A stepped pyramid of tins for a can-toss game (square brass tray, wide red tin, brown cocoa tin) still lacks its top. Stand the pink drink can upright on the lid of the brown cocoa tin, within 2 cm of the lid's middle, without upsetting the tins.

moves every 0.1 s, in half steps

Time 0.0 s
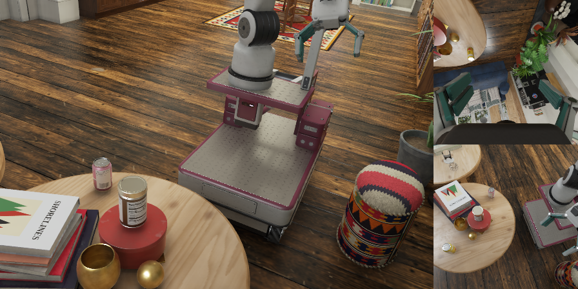C532 R575568466492570429589473463120e543483577

R500496502
hold
R498500500500502500500
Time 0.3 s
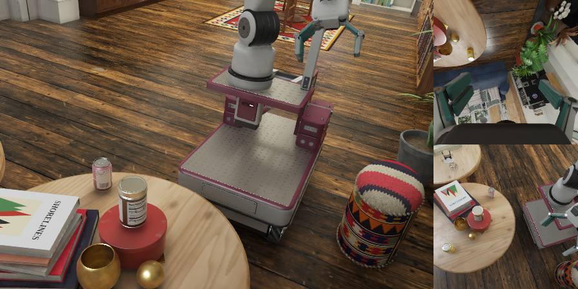C532 R575568466492570429589473463120e543483577

R494506499502504498500
R488512495504506496500
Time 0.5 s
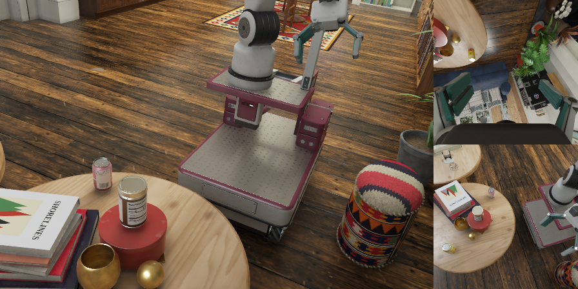C532 R574569466491570430588472461120e544483576

R481518492505510493500
R477524490505512491500
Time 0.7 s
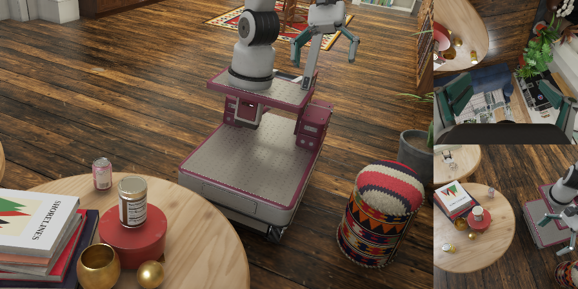C532 R572571465491572431586471458120e545483575

R473530488507514489500
R469534487507518487500
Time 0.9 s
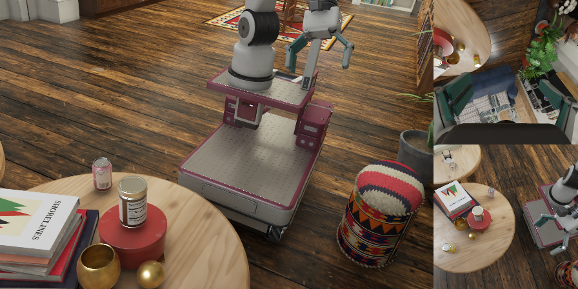C532 R569576463490575434581468451120e546483572

R463540485509522485500
R457544486509524485500
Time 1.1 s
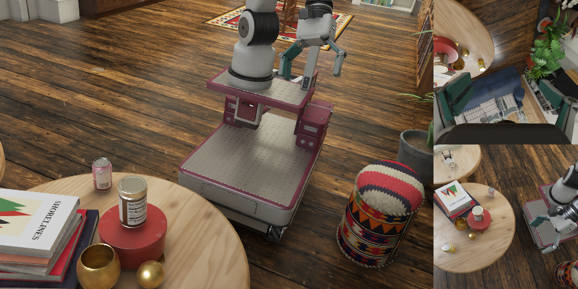C532 R564581461489578438575466443120e547483568

R448548485508526483500
R444552485508528479500
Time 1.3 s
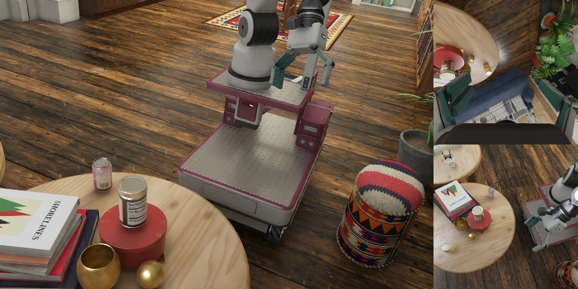C532 R558587459488580442566463435120e549483563

R436556486508532477500e503506444
R431558488508536477500e494510438
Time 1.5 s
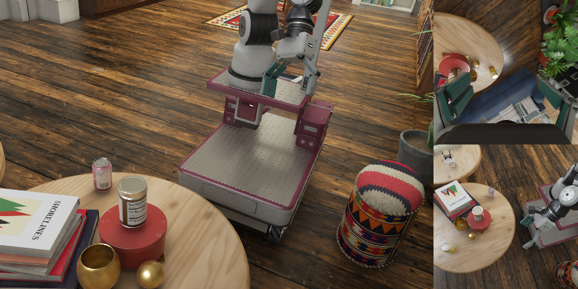C532 R552593458488583445555460427120e550484557

R421564489508542475500e486512431
R419566493506542473500e477516430
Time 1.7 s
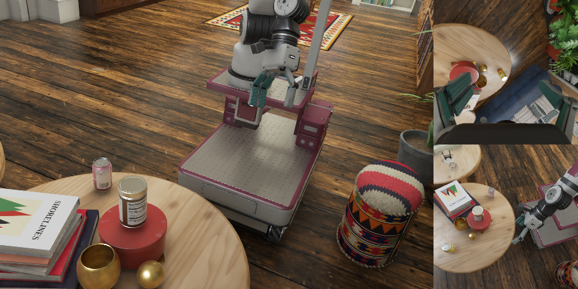C532 R543601456488586450538457418120e548485550

R417564498504542474500e470518434
R408566502504546474500
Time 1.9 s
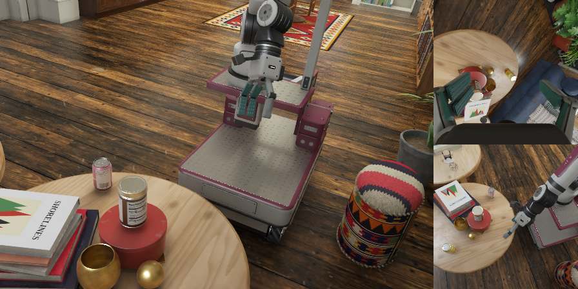C532 R534608456489588453519456412120e545487542

R404566507502550474500
R403564513500552474500
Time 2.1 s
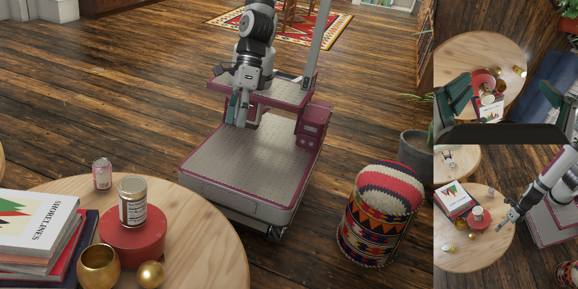C532 R523616456489589456498455411120e540490535

R399566519498552474500
R396566526496554476500
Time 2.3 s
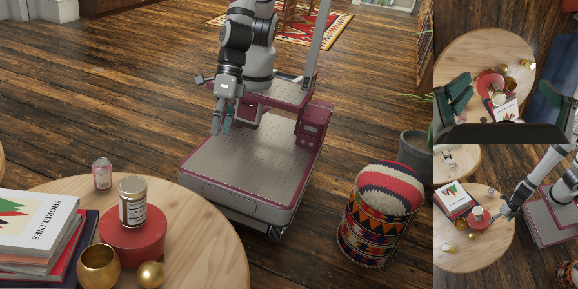C532 R515622458490590457481456412120e533493530

R396564532494554476500
R397562540494556478500
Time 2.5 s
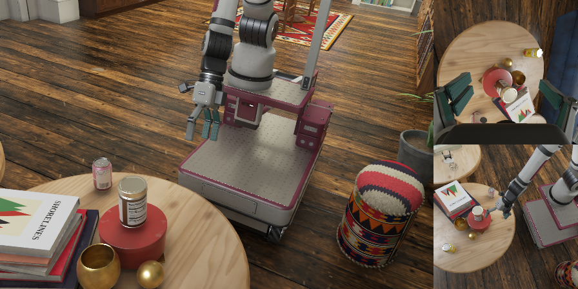C532 R504629461489590457460457419120e525497525

R396562548494558478500
R394560554492562479500e409544488
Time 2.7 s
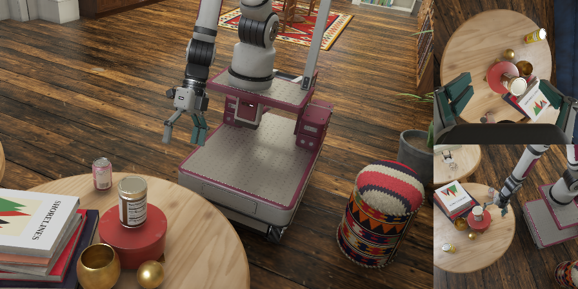C532 R489638467487590458435460435120e516501523

R389560562490572479500e405546499
R388558571490580479500e412548506
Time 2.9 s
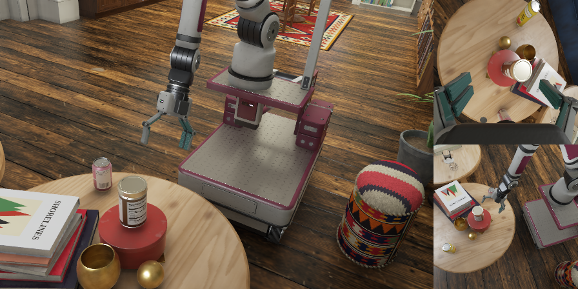C532 R480644472484590459421463452120e505506523

R391556578490584479500e417548512
R392554588490590479500e421546519
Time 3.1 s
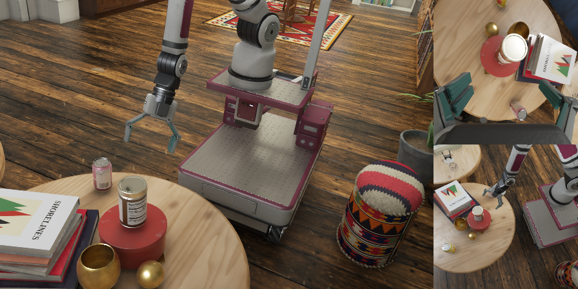C532 R465652483478590462405472489120e496511524

R396550596488594479500e428544525
R405548601488592481500e434544528
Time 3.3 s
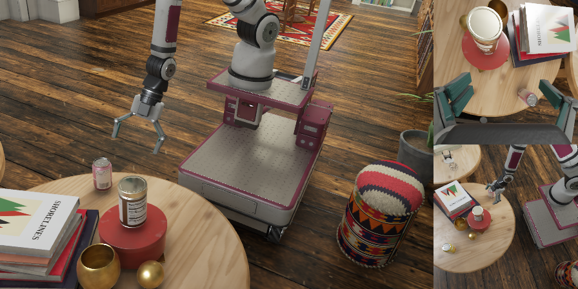C532 R456656491474590466404478516120e487516527

R417544600489586485500e440540530
R429542599489578487500e446540529
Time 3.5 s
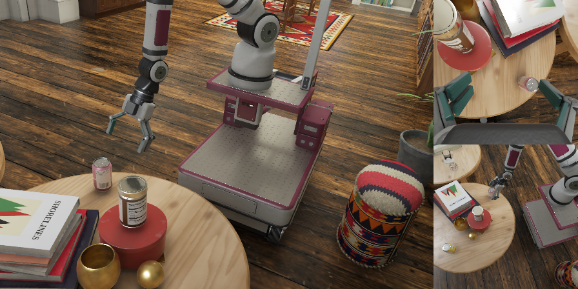C532 R445663504468591472417487554120e480521531

R442538594489570491500e453536530
R452534589491564493500e459534532
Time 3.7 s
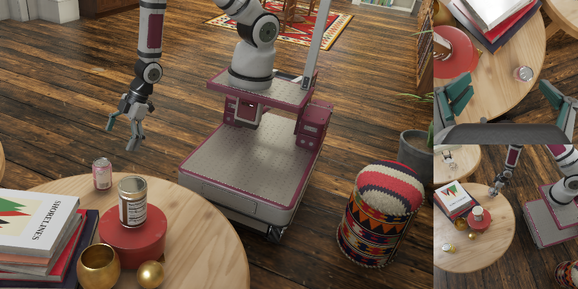C532 R439667514465591477433493574120e475525535

R463528578491556495500e467528529
R472522567494546497500e474524522
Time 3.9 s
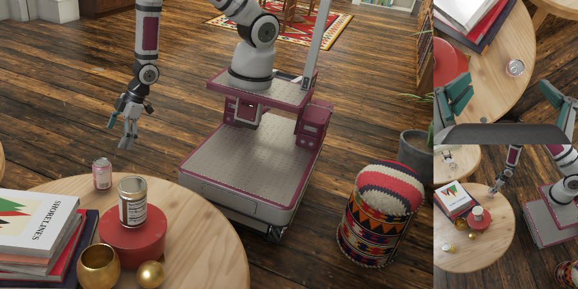C532 R435671522463591481449497586120e471528538

R479518556496538496500e478520520
R484512544496528498500e483516516
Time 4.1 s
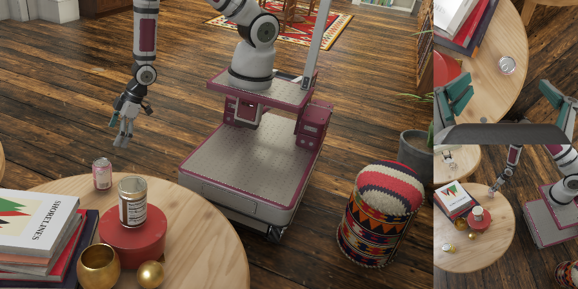C532 R432673528462591485461499592120e468530541

R491508529496518498500e489512509
R496504518498512500500e494506503
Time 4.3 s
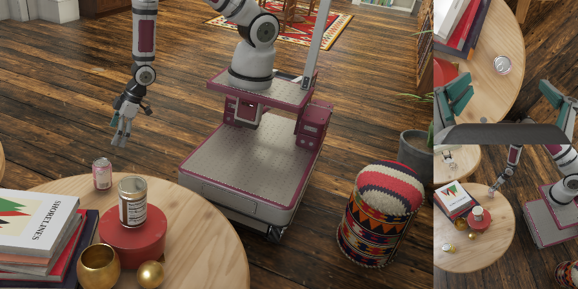C532 R431674530461591486466500594120e467531542

R499498506500504500500
hold
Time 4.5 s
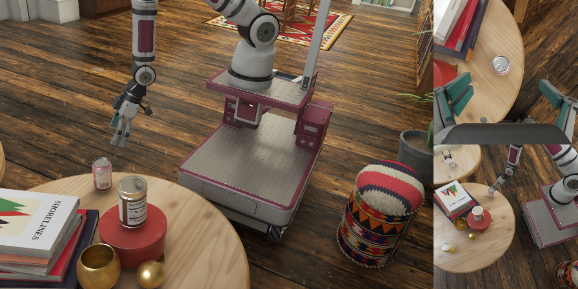C532 R431674531461591486467500594120e467532543

hold
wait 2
R502494502
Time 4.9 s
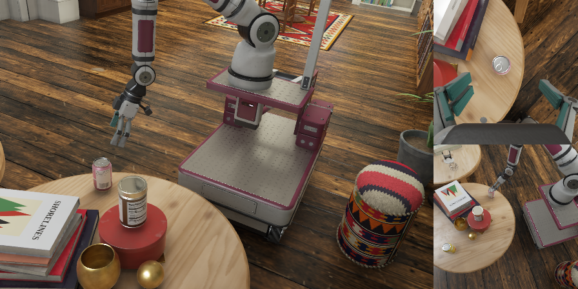C532 R431674531461591486467500594120e467531543

R502492502
hold
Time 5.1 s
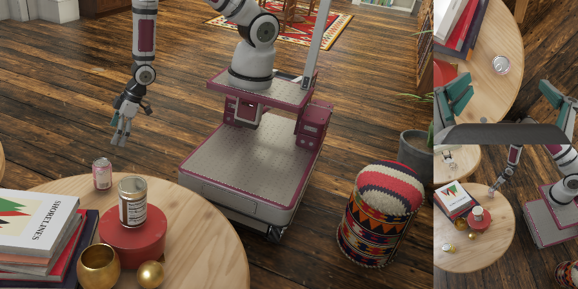C532 R432674531461591486467500594120e467531543

hold
R502496500
hold
R500500500
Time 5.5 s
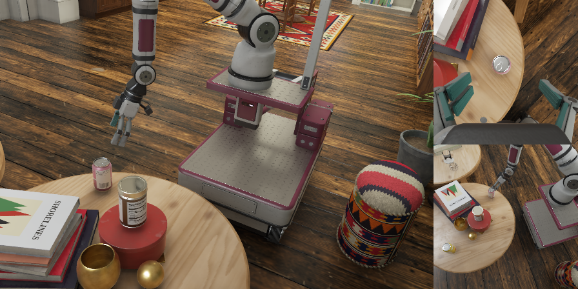C532 R432674531461591486467500594120e467531543

R496524500
R492548499
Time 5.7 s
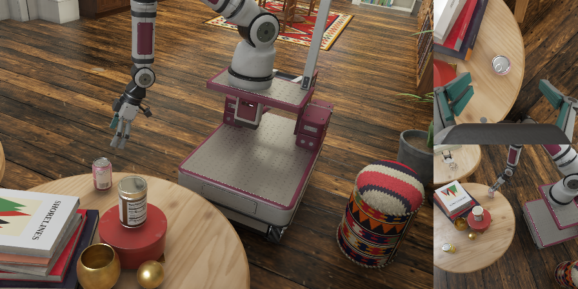C532 R431676531461591486467500594120e466533542

R490554497
R492542497
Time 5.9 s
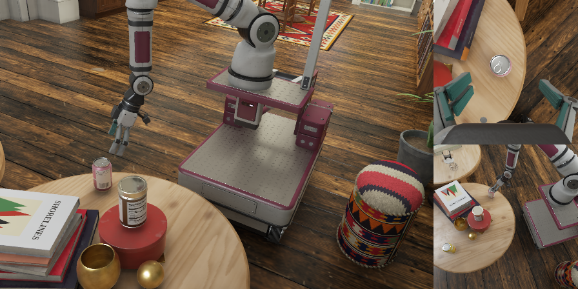C532 R430684530462591486467500594120e463539541

R496522498
hold
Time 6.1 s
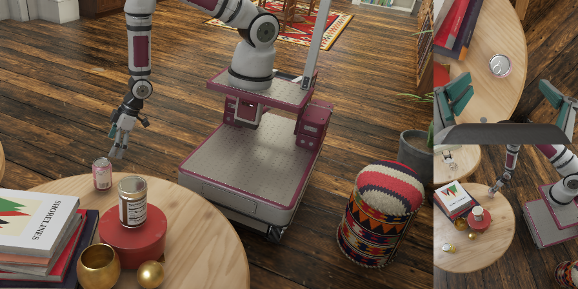C532 R429686530462591486467500594120e462543541

hold
R502496502
R500500500
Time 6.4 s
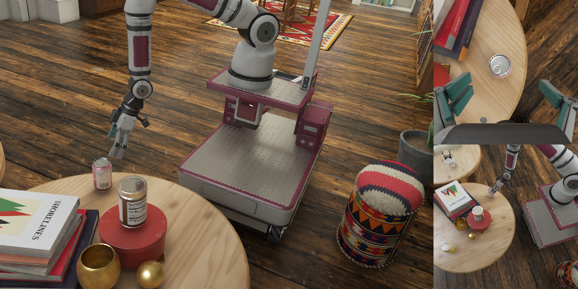C532 R429686530461591486467500594120e461543541

R497516494
R493536489
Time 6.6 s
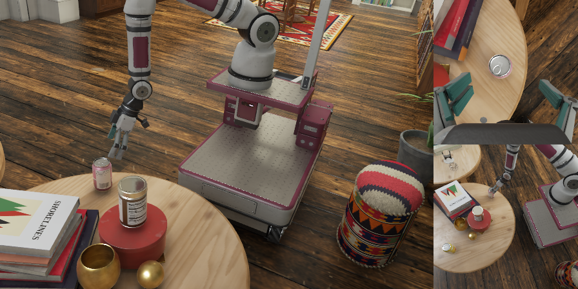C532 R429687529461591486467500594120e461544540

R489554485
R484558483
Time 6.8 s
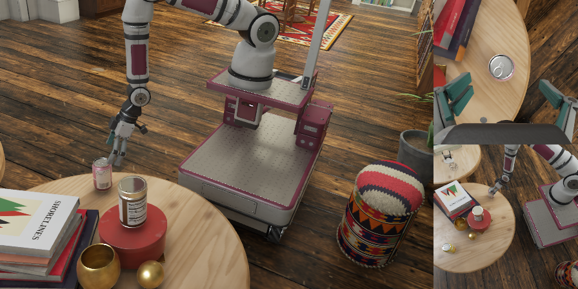C532 R427694528461591486467500594120e459550538

R483556486
R483552488
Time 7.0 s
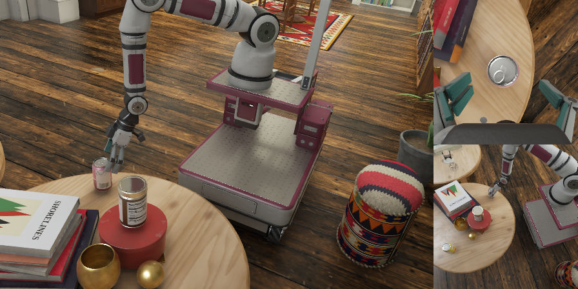C532 R425700526462591486467500594120e458557537

R485544491500500502500
R487534493
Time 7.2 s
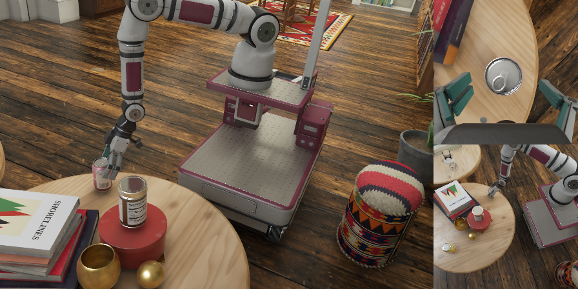C532 R424705525461591486467500594120e457563535

R489524495
R494516497500500500460
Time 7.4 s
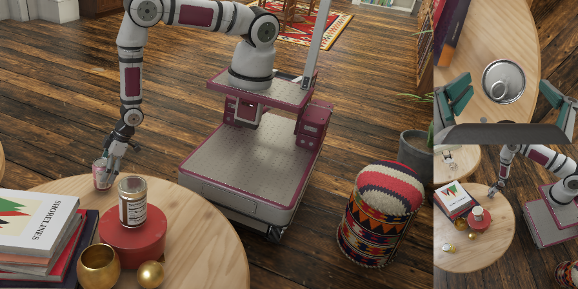C532 R422709524461591487467500594120e457566535

R496508498500500500460
R498502500500500500460
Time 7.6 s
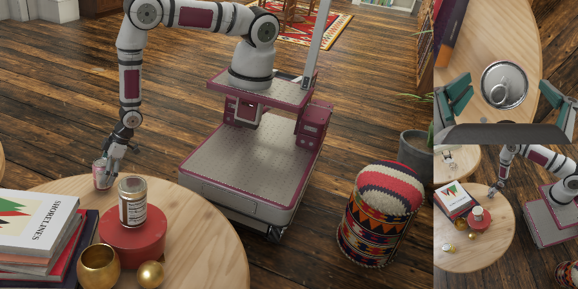C532 R422710524461591487467500594120e456568535

hold
hold
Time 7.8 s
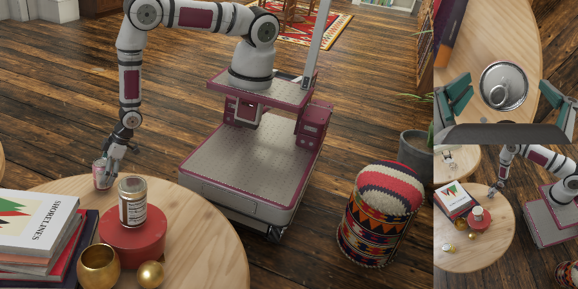C532 R422711524461591487467500594120e456568535

hold
R500496500500500500460
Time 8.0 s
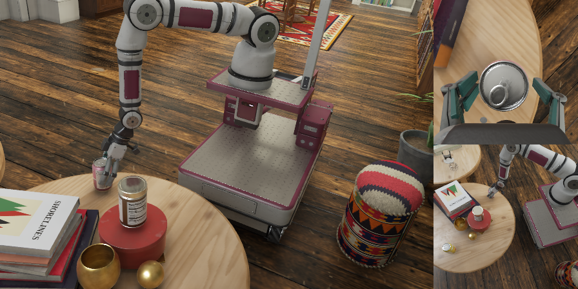C532 R422711524461591487467500594102e456568535

R500496500500500500460
R502496500500500500460
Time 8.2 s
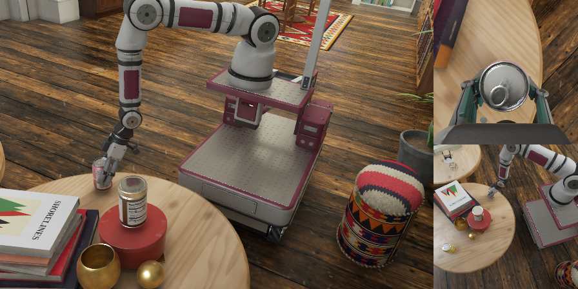C532 R421711524461591487467500594065e456568535

R502496502500500500460
R502496502500500500490
R502496502500500500490
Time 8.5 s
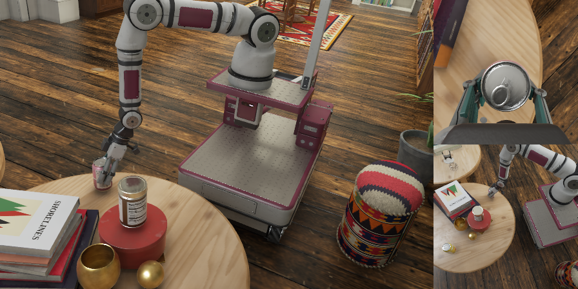C532 R422711524461591487467500594065e456568535

R500496500500500500490
hold
R500492500
R504476496
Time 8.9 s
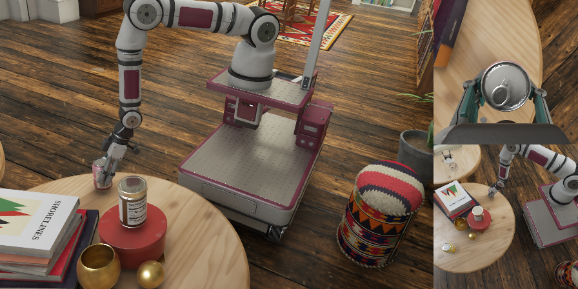C532 R422710524461591487467500594065e456568535

R505454491
R508428483
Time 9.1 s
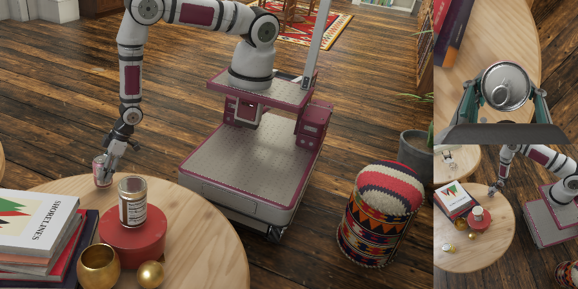C532 R422705523461591487467500594065e457564534

R514408479500498500500
R517398470500492500500
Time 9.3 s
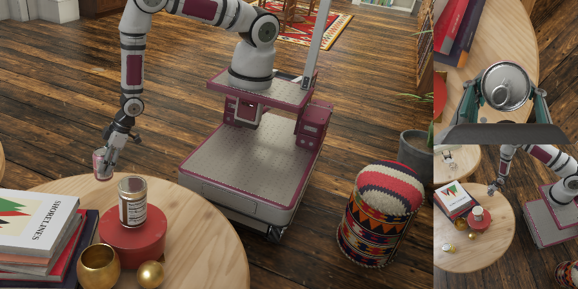C532 R424697521461591486467500594065e460555533

R521394464500488500500
R524392458500484500500
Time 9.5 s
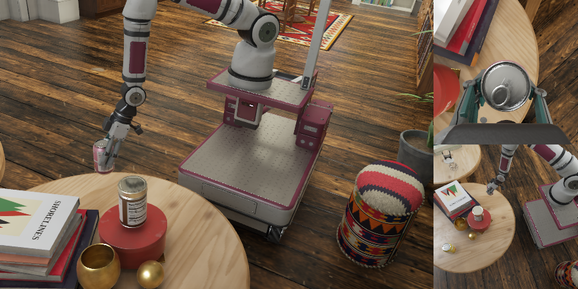C532 R426687517462591485462500593065e464545532

R528394453500482500500
R530400451500480500500
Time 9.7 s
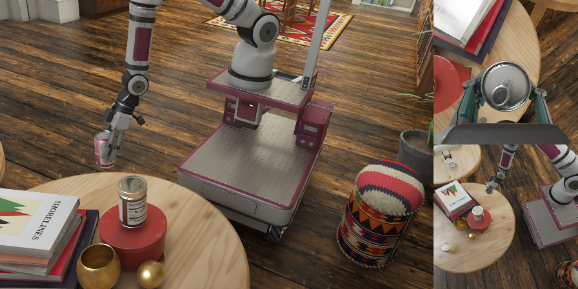C532 R429676512463591482456500590065e470534531

R531402445498480500500
R535406441498478500500
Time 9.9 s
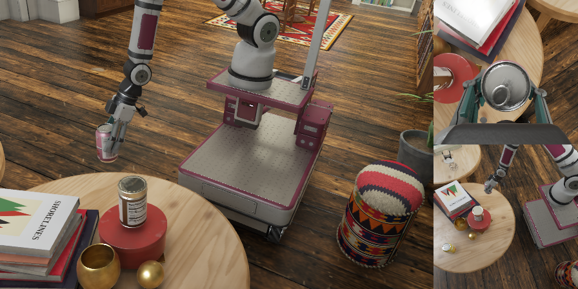C532 R433663505465591479448500585065e476526531

R538412436500478500500
R542418430500478502500
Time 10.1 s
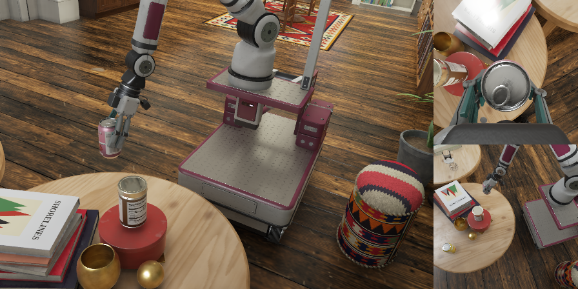C532 R438654497467591476441500581065e482518531

R545424426500478502500
R547432421500478500500
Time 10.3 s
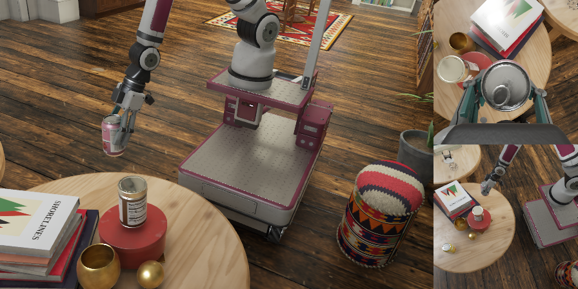C532 R443647489469591474434499575065e489513529

R549440417498478500500
R552452413498480500500
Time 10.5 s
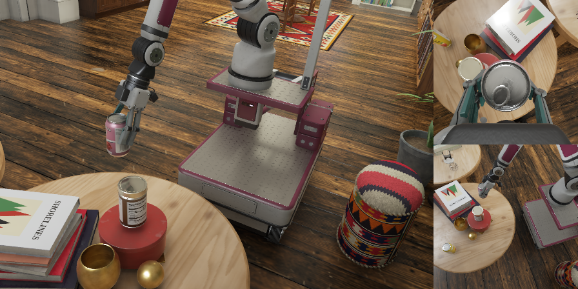C532 R448641480471591471428500570065e495509528

R556462409500482500500
R552478413500486500500
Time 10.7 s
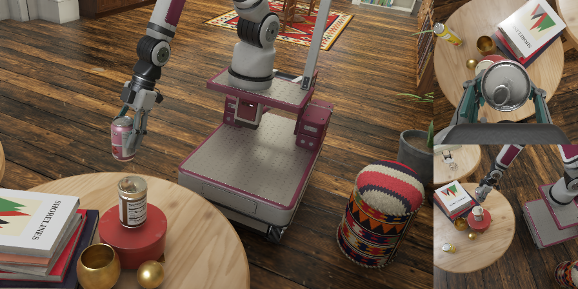C532 R453639472473591470425499566065e501508524

R549488421498488500500
R540498436498490500500
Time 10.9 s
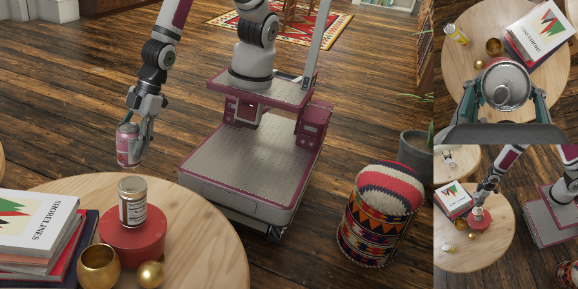C532 R458638463474591468422500563065e504509520

R530500453500494500500
R518500474
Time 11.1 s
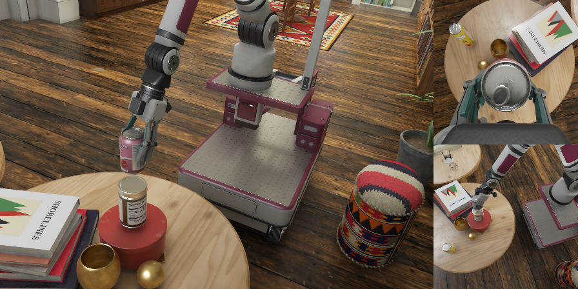C532 R462639457475591468420500561065e507510516

R507496491498498500500
hold
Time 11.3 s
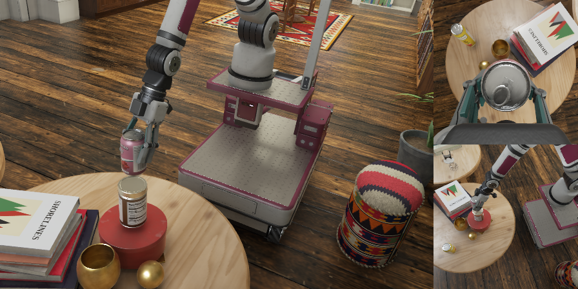C532 R462639456475591467420500560065e507510515

hold
R496510504
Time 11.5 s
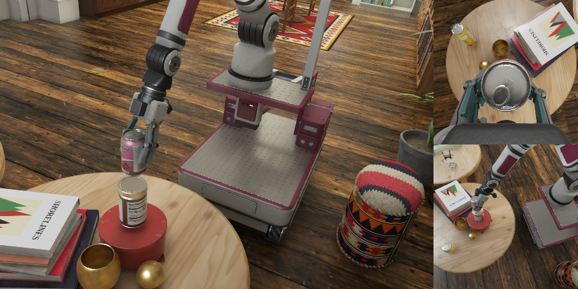C532 R462639456475591467420500560065e507510516

R492528505
R494534505
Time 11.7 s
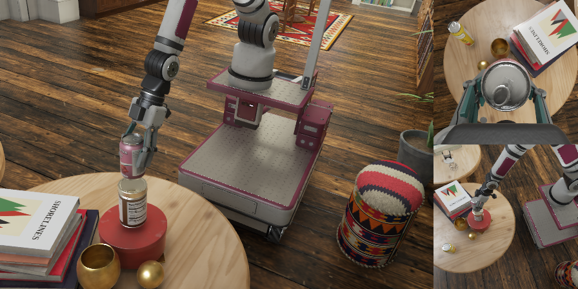C532 R461643457475591467420500560065e505513514

R496530502
R498526502
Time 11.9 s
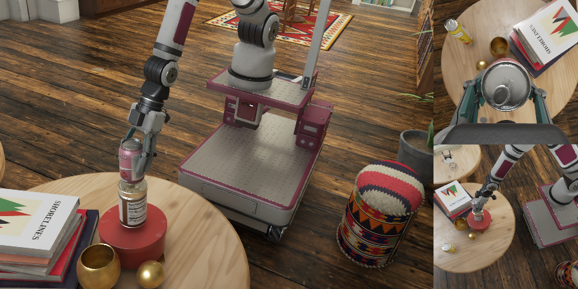C532 R461647457475591467420500560065e503515513

R500522502
R502514502
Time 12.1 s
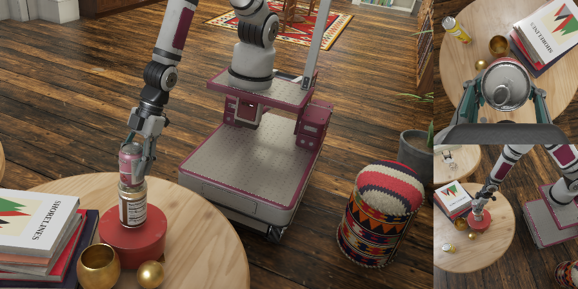C532 R461650457475591467420500560065e502517511

R502508502
hold
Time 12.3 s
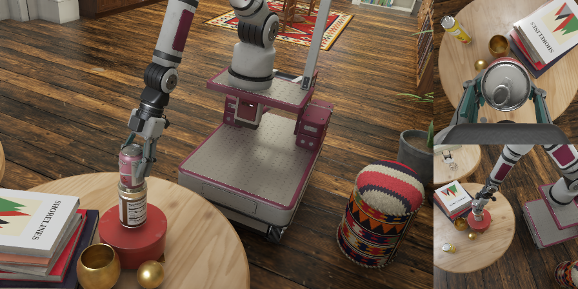C532 R461651457475591467420500560065e501518510

hold
R500500502500500500540
R500500502500500500540
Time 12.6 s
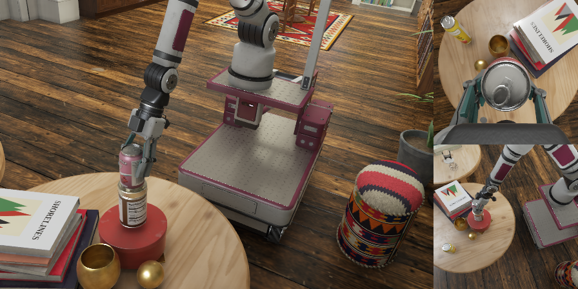C532 R461651457475591467420500560067e501518510

R500500502500500500540
R500496502500500500526
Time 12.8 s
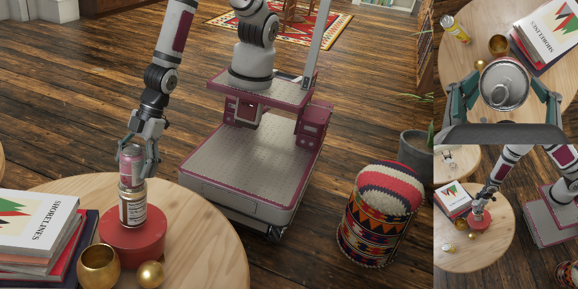C532 R461652457475591467420500560106e501519510

hold
R500496500
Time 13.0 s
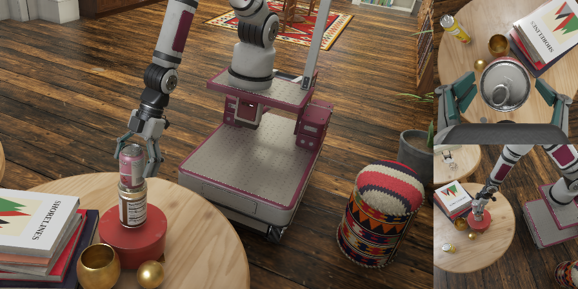C532 R461652457475591467420500560110e501518510

R502492502
R507474509
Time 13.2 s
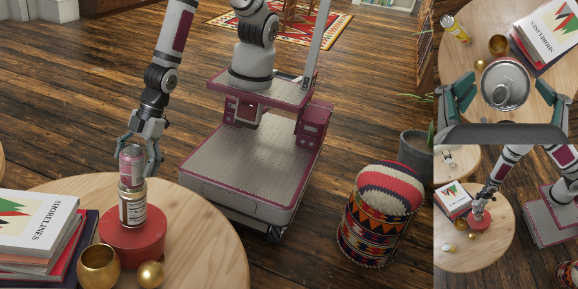C532 R461651457475591467420500560110e501518510

R512450517
R518426522
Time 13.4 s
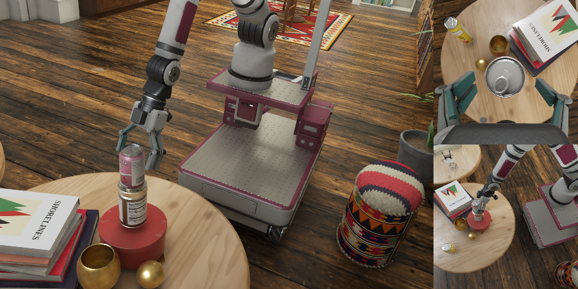C532 R463645459475591467420500560110e504514513

R520412526
R523406530
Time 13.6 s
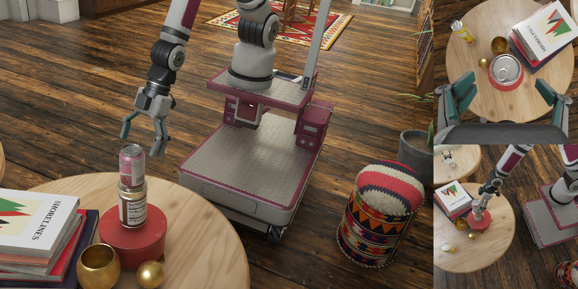C532 R464637462475591467420500560110e508507519

R521412530
R518424524
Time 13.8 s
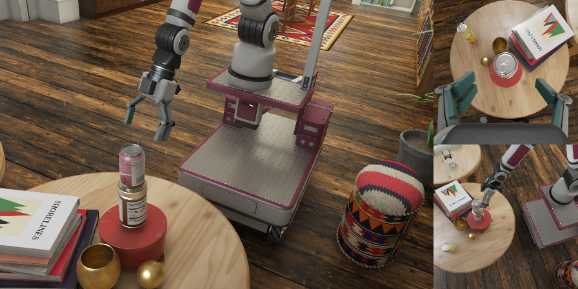C532 R467626466475591467420500560110e513501525

R514442519
R509466511
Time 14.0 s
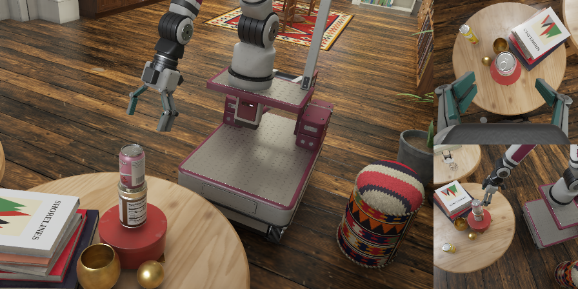C532 R468621467475591467420500560110e516497530

hold
hold
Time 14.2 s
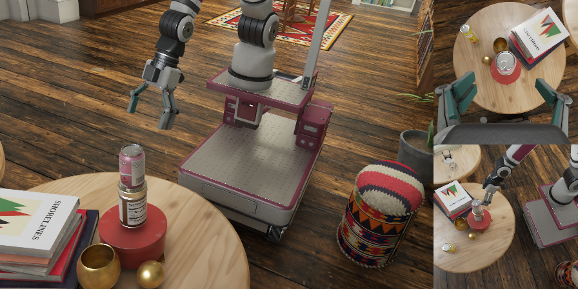C532 R469621467475591467420500560110e517496531

hold
hold
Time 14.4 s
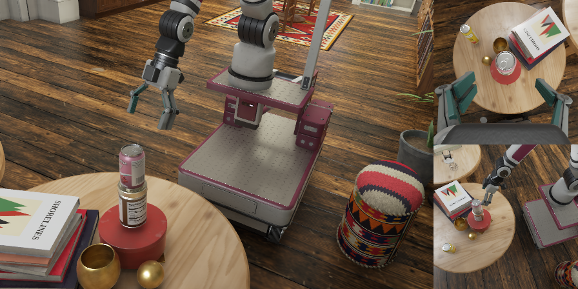C532 R469621467475591467420500560110e517496531

hold
hold
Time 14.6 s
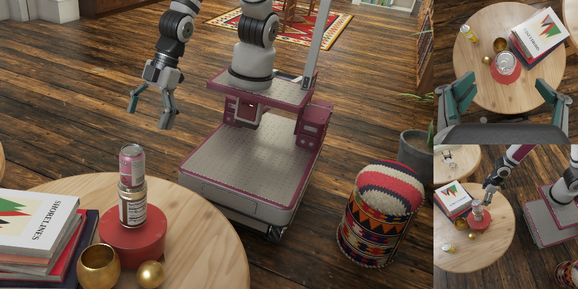C532 R469621467475591467420500560110e517496531

hold
hold
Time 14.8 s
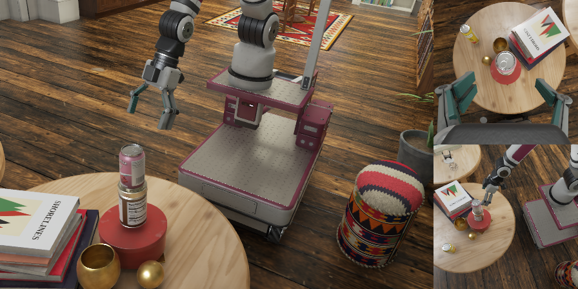C532 R469621467475591467420500560110e517496531

done
